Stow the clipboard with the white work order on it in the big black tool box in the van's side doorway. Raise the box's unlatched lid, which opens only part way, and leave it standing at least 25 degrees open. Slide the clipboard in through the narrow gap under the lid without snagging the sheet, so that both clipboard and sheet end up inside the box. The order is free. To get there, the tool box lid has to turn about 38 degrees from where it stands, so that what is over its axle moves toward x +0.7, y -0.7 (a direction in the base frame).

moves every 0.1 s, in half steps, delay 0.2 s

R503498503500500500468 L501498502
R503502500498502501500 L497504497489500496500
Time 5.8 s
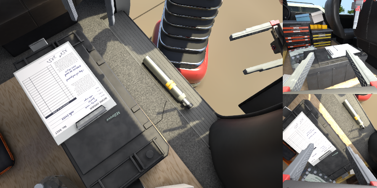C570 R472605335500600500599500487080e479542384 L559609316404512473472488595080e614617380

R502504493496506501500 L489512491474500491500
R500512484491512505500 L480526483458500486500
R497518473485516508500 L472536480450500483500
R494526463481522512500 L465546478447498480500
R493530453477528513500 L462552475445498477500
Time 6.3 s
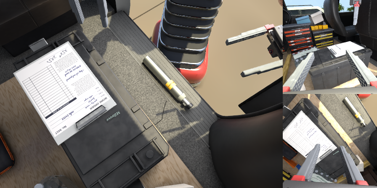C570 R472607333498600497598501482048e480543384 L557612314405512471472506596080e613619379

R496532453477530513500 L462552475448498477500
R495528451477528513500 L465550478453498477500
R497524454477522513500 L469544480457498479500
R494524454477524513500e561632470 L469542480458498476500e484518503
R495532451475528514500e583656464 L466548474452496473500
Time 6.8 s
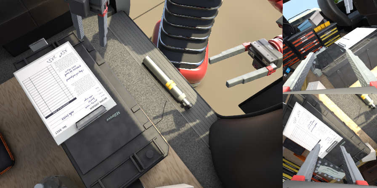C570 R470613324488598484593506465048e483547384 L549622309407516466475541588080e610624380

R491540444472536514500e601662454 L461550471445496471500
R482566446472546514500e611662450 L458560468441496467500
R479578443469552514500e614650448 L457560466439496464500
R482580441472550517500e602624450 L455562465437496462500
R484570437473544518500e576594457 L457560466439496461500
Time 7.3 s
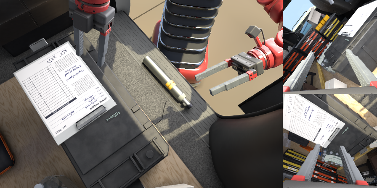C570 R469618312477593471586505448048e497570377 L542632303411520458485573567080e606627381

R488562428472538519500 L457560469440496459500
R488558426473534518500 L458558470443494460500
R490550429475528517500 L458556473447496461500
R491542439479524513500 L465550475451496466500
R496530453482518510500 L472540480458496473500
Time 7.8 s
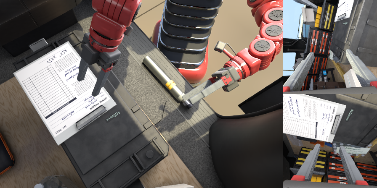C570 R466632298459584465569503427048e508584370 L533644296418523448506594533080e600630381

R498520467487512506500 L480528486467496481500
hold
hold
hold
hold
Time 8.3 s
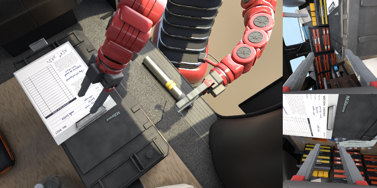C570 R465636292452579462562500421048e509587366 L529650293422522442518597514080e597632381

hold
hold
hold
R503496503
R503494503 L503494503
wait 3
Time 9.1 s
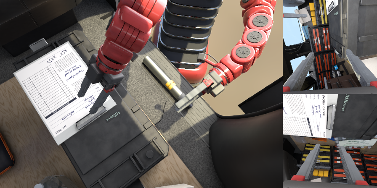C570 R465636292452579462562500422048e510587366 L529650293422523442518597514080e597632381

R503498503
R503504503e499504496 L501504502e502506496
R503518503e499518496 L501518502e502520496
R501536502e499534496 L500536503e502534496
R501554502e497548497 L501552502e500542494
R501556502e497550497 L500556503e498546494
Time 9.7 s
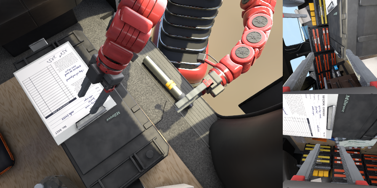C570 R465638292452579462562500422048e510590366 L529652293422523442518597514080e598634381

R503550503e499546498 L501548502e497544497
R503540503e497540497 L501540504e497540497
R503538503e497540497 L503536503e497538497
R503540503e497542497 L504542502e497542497
R503542503e497544497 L501542502e498544494
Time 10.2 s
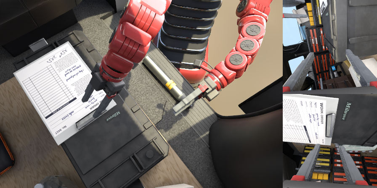C570 R465648292452579462562500422048e510599367 L529662293422523442518597514080e598643381

R501544502e497544497 L501544502e499546496
R500544503e495544497 L501542502e496544495
R501546502e497546497 L501546502e499546496
R503544503e497546497 L501544502e499544496
R503534503e499540496 L501536502e497546497
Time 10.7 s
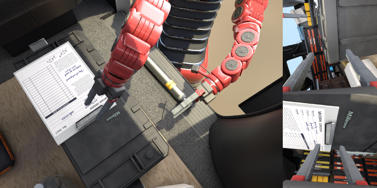C570 R465657292452579462562500422048e510608367 L529671293422522442518597514080e597652381

R501520502e497526497 Le497532497
Re497514497
hold
hold
hold
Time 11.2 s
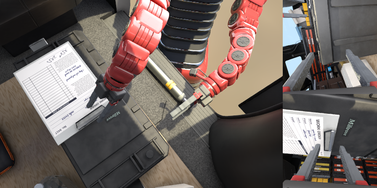C570 R465662292452579462562500422048e510614366 L529676293422523442518597514080e597658381

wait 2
R501502504
R500506506498502501500
R498510507
R498512507
R500512506
R500512506
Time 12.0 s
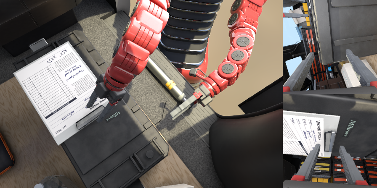C570 R465663292451579462561500421048e510615367 L529676293422522442518597514080e597658381

R500510503
R500510503
R501510502
R501510502
R501510502
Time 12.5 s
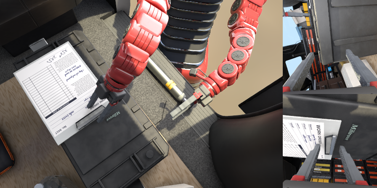C570 R464666292451579462561500421048e510617367 L529676293422522442518597514080e597658381

R500510503
R501498502
hold
hold
hold
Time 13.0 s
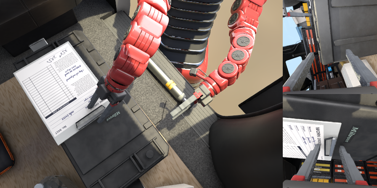C570 R465667293451578462561500421048e511618367 L529676293422522442518597513080e597658381

hold
hold
R500494503500500500500
R500490503
hold
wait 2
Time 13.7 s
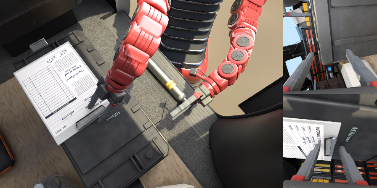C570 R464666292451579462561500421048e510617367 L529676293422522442518597514080e597658381

hold
hold
R501498502500500500460
R503496503500500500460
R503496503500500500460
R503496503500500500465
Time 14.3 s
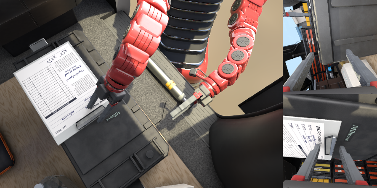C570 R464666292451579462561500421035e510617367 L529676293422522442518597514080e597658381

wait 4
R505498506
R518496514
R532496525
R549496534
R563496541500502500500
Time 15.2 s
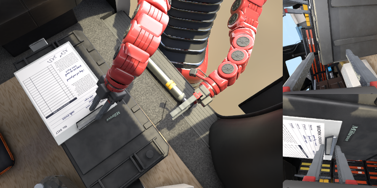C570 R465666293451579462561500421025e513619368 L529676293422523442518597514080e597658381

R571496550
R575494551500504500500
R572498554
R561496545
R551496537501502502500
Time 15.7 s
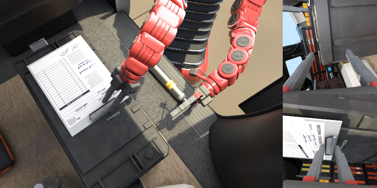C570 R477666301451579462560499420025e529625373 L529676293422522442518597514080e597658381

R534496526
R520498517
hold
hold
hold
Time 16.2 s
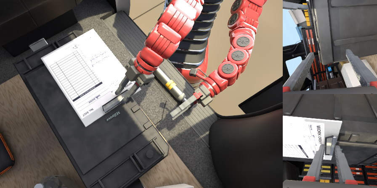C570 R485666307451579463560500420025e538627376 L529676293422522442518597514080e597658381

R503496503500500500521
hold
hold
hold
hold
hold
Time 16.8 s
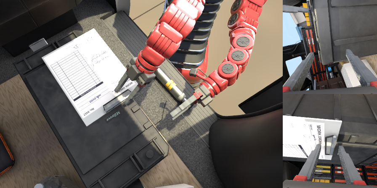C570 R486666307451579463560500420046e538626376 L529676293422522442518597514080e597658381

R500494503
R505480506
R512462514500500503500
R517448528505494512500
R518446545513488523500
R513458560519482537500
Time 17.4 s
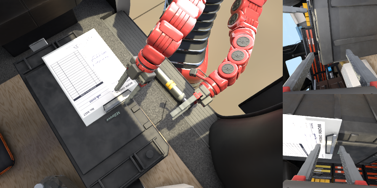C570 R486663308450579463560500420046e541625377 L529676293422522442518597514080e597658381

R507472571524478548500e582526545 Le502498496
R502484575528474556500
R499490578530474559500
R499492578532472560500
R499492578532472560500
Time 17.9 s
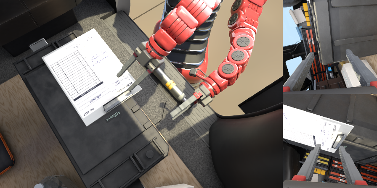C570 R488657320436569465566526430046e556629385 L529676293422522442518597514080e597658381

R501490577530472561500
R502492575529472560500
R501494571529472560500
R501502568529472560500
R500506561529472560500e508578603
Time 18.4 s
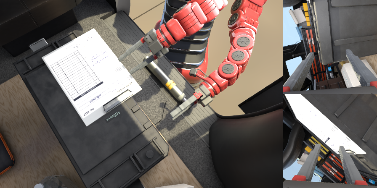C570 R488656334420548463561563451046e566642402 L529676293422522442518597514080e597658381

R502518554530472561500e496582605
R501526547532472560500e481586602
R500536540530472559500e465590603
R501544537529472557500e452590603
R499544533529472557500e441584600
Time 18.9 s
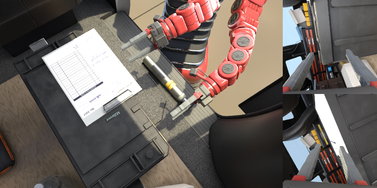C570 R488659345414523454537590477046e566657423 L529676293422522442518597513080e597658381

R490542522525474553500e434574582
R478538509523478544500e431560558
R465526491516484531500e441540520
R457514479
R454504472
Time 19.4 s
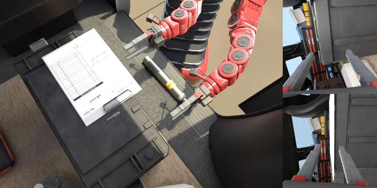C570 R487667349419502442505600497046e554671437 L529676293422522442518597513080e597658381

R454500469
R457498466
R461498471
R472498480
hold
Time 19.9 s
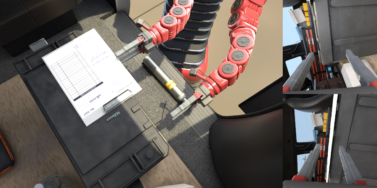C570 R478668343420500440500600500046e548672431 L529676293422522442518597514080e597658381

hold
hold
hold
R500498503500500500460
R500498503500500500460
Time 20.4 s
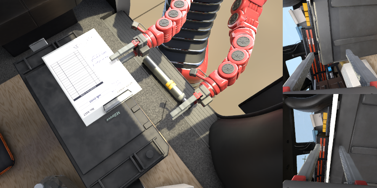C570 R475668341420500440500600500046e546672429 L529676293422522442518597514080e597658381

R500498503500500500460
R501496502498500501469
hold
hold
R501496502500500500500
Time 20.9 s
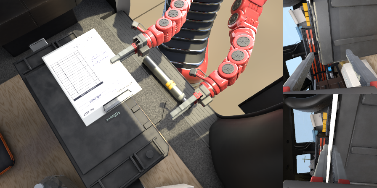C570 R475668341420500440500600500004e546673429 L529676293422522442518597514080e597658381

hold
hold
hold
R505490506
R516478512
R534472529
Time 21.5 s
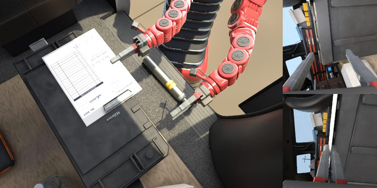C570 R475668341420500440500600500004e547672429 L529676293422522442518597514080e597658381

R555474550497500503500
R576484571
R588492585497500505500e532504597
R595498595497500505500e527502607
R602504597497500505500
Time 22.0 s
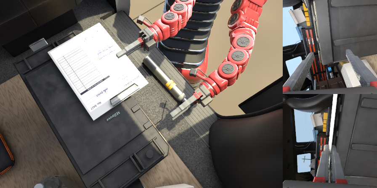C570 R484665349420501440501600500004e554671439 L529676293422522442518597514080e597658381

R600502598494500505500 L495496504
R600502598 L486494505
R591512591494500505500 L473492508
R576530574 L457490511
R555544553497500505500 L441490515
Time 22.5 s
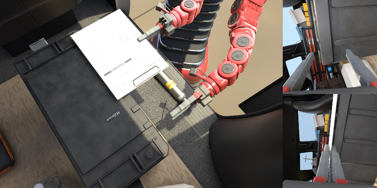C570 R503666367420498440498600499004e557670460 L528676294422522442518597513080e596658381

R533550535 L428488518
R519542521 L420488518
R508526512 L423488515
L433492506
R503502503 L445496498
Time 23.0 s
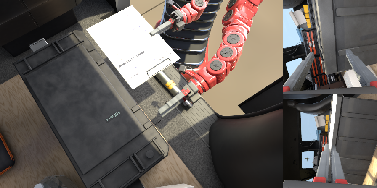C570 R511675376420496440496600498004e555673465 L516674296422522442518597514080e588655382

L457500490
R503498500497500503500 L468500485
L478502487
hold
hold
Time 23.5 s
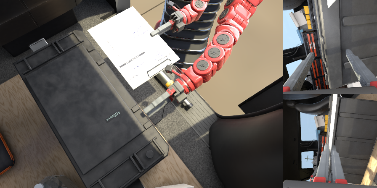C570 R512676376420496440496600498004e554674465 L506674295422522442518597513080e584651377

hold
hold
hold
L498498501
L497498500
L493500498
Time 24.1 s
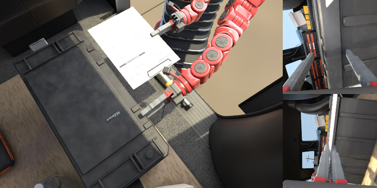C570 R512676376420495440496600497004e554674465 L505674294422522442518597513080e584650376

L492500497
L490500495
R500496503 L490500495
L490498495
L490498495
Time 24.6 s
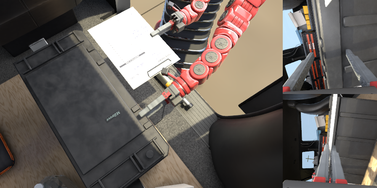C570 R512676376420495440496600497004e554674465 L503675292422523442518597514080e583649374

L492498494
L492500494
R501498502500500500500 L503496503
hold
hold
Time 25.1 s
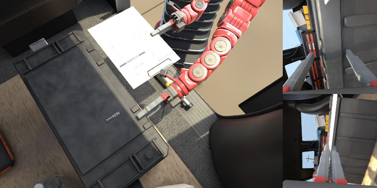C570 R512676377420495440496600497004e554674465 L502675291422523442518597513080e582648372

hold
hold
hold
L503490503
L503484503
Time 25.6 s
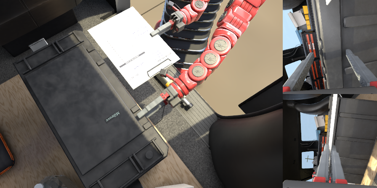C570 R512676376420496440497600498004e554673465 L502675292422523442518597514080e582649373

L504478505
L504474505
L503472503
L503472500
L503470500
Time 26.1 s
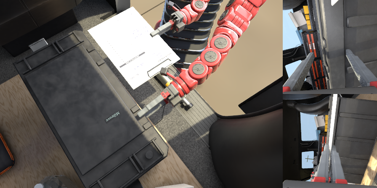C570 R512676376420496440497600498004e554673465 L503673292422523442518597514080e583648374

L503466500
hold
hold
hold
hold
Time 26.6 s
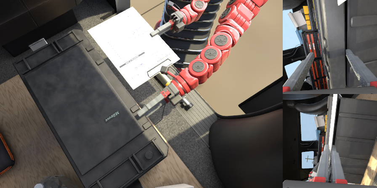C570 R512676376420496440497600498004e554673465 L502671292422524442519597514080e583646374

L501472502
L501460502498500501500
L500442500500500500500
L497428497500500500500
L496418495500500500500
L493412492499500498500
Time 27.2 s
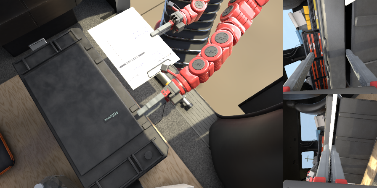C570 R511676376420496440497600498004e554673465 L502666292422525442520597515080e583641373

L489410491500500497500
L488414489
L486416491500500497500
L485420489503500497500
L482422489503500497500
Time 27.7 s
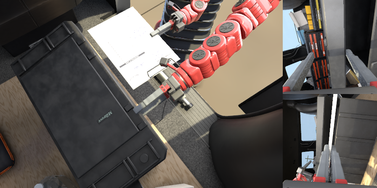C570 R512676376420496440497600498004e554673465 L499652290423527443522596516080e586624366

L480422486503500497500
L478420484502500496500
L475422484
L474424483500498497500
L476426481502498499500
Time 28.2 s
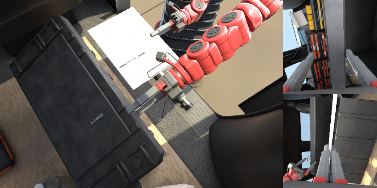C570 R512676376420496440497600498004e554673465 L495640286423532444526595519080e583608359

L478436484
L482446486
L489460494500500500500
hold
hold
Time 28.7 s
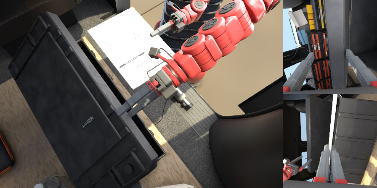C570 R511676376420496440497600498004e554673466 L490631283424534444527594520080e577597356

hold
hold
R492490485502500496500
R481482466508500491500
R464472438514500482500
R451464418520502474500
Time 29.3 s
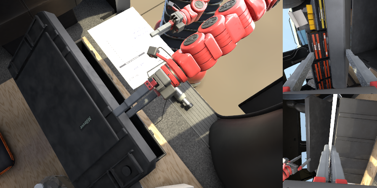C570 R511676375420497440498600499004e555673464 L490630283425534444527594520080e577596356

R441456403523502466500e588420379
R433454399526502463500e597388347
R425452406525500462500e580366328
R422456417525500462500e542366321
R419460430525502462500e500386324
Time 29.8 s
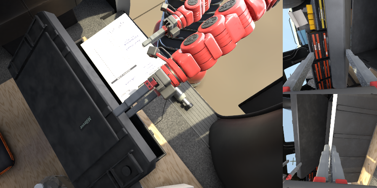C570 R502671358422524442519597516004e571657443 L490630283424534444527594520080e577596356

R425468439527500461500e458422334
R427478442528500459500e424454341
R433486442528496459500e400466348
R433498442528496459500
R428512443528496459500
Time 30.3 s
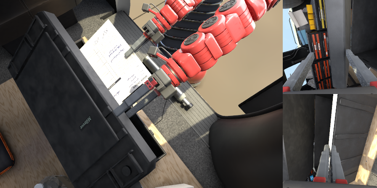C570 R486666345432555452545583532004e565640410 L490629283425534444527594520080e577596356

R426532443528498459500
R427546447528498462500
R433556455525500465500
R444566464522500467500
R455572473517500471500
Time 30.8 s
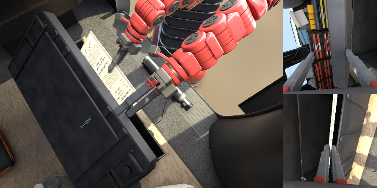C570 R473671333451580465564560548004e538633387 L490629283424533444527594520080e577596356

R466572479516500475500
R475572484513500478500
R482570486513500481500
R487564488510500484500
R491556489509500486500
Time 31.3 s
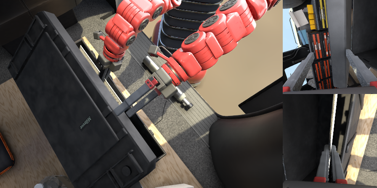C570 R464686328467591476573541555004e516633382 L490629283424534444527594520080e577596356

R496538495505500490500
R500520497
hold
hold
hold
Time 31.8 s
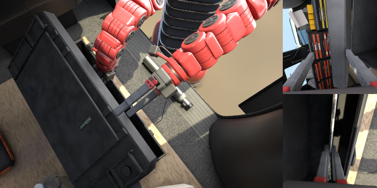C570 R462695327474595481576532557004e507633381 L490629283424534444527594520080e577596356

hold
R503498500
R503502500
R503506500
R501508502
R501508502
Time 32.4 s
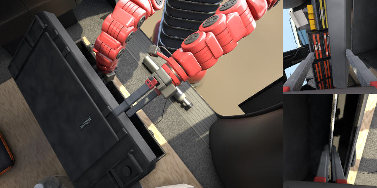C570 R462696326474595481576532557004e507634381 L490629283424534444527594520080e577596356

R503510503
R503514503
R501498502
hold
hold
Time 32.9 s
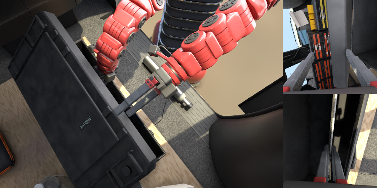C570 R462697326473594479575534556004e508635382 L490629283424533444527594520080e577596356

R503496503
hold
hold
hold
hold
R501498502502500499510
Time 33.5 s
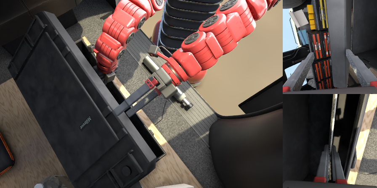C570 R462696326474594480576533556004e507635382 L490629283424534444527594520080e577596356

hold
R503498503
hold
hold
hold
hold
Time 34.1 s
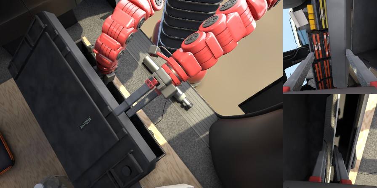C570 R462697326474595481576532556014e507634382 L490629283424534444527594520080e577596356

hold
R501494502
R505482503
R508470506 L503498503
R514456509 L510500505
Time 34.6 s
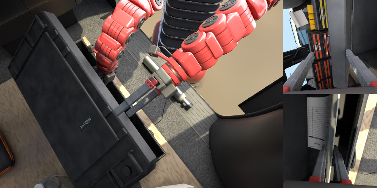C570 R462696326474595481576532556014e507634382 L490629283424534444527594520080e577596356

R516446512500500503500 L519504510
R523432517497500505500 L535510512
R531422523494500511500 L546514513
R542416530486500518500 L559520512497500503500
R549416534480500526500 L566524511497500505500
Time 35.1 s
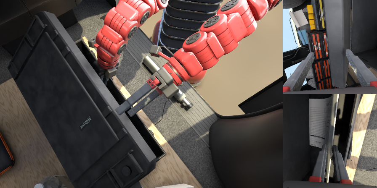C570 R464687328473594480575534556014e514631381 L493630284424534444527594520080e581597357

R551426537477502534500 L572528509495500507500
R551438540475502538500 L572528506495500507500
R548448540475502541500e642528567 L566528506495500507500
R543454540473502539500e627528575 L558522502495500507500
R535462533478502535500 L544516504
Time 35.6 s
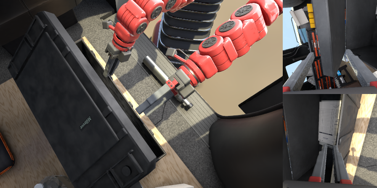C570 R474673334457584466568555550014e540633389 L505636285424530443524595518080e593608360

R525470526483502529500 L534514502
R517482517 L521506503
hold
R504494505498500504500 L504498502498500501500
hold
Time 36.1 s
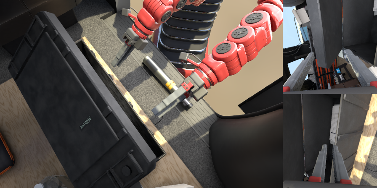C570 R479667339442569457556572541014e555637399 L513640286423527443522596517080e598614363

hold
hold
hold
hold
hold
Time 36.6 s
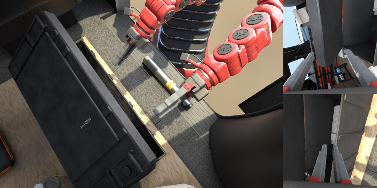C570 R480667339441569457555573541014e555637399 L513640286423527442521596516080e598615363

hold
hold
hold
hold
hold
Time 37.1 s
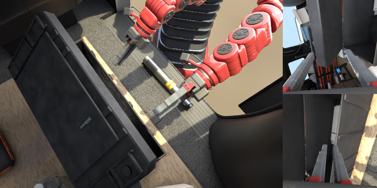C570 R480667339441569457555573541014e555637399 L513640286423527442521596516080e598615363

hold
hold
hold
hold
hold
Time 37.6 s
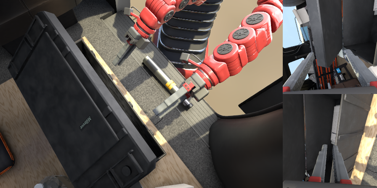C570 R480667339441569457555573541014e555637399 L513640286423527442521596516080e598615363

done
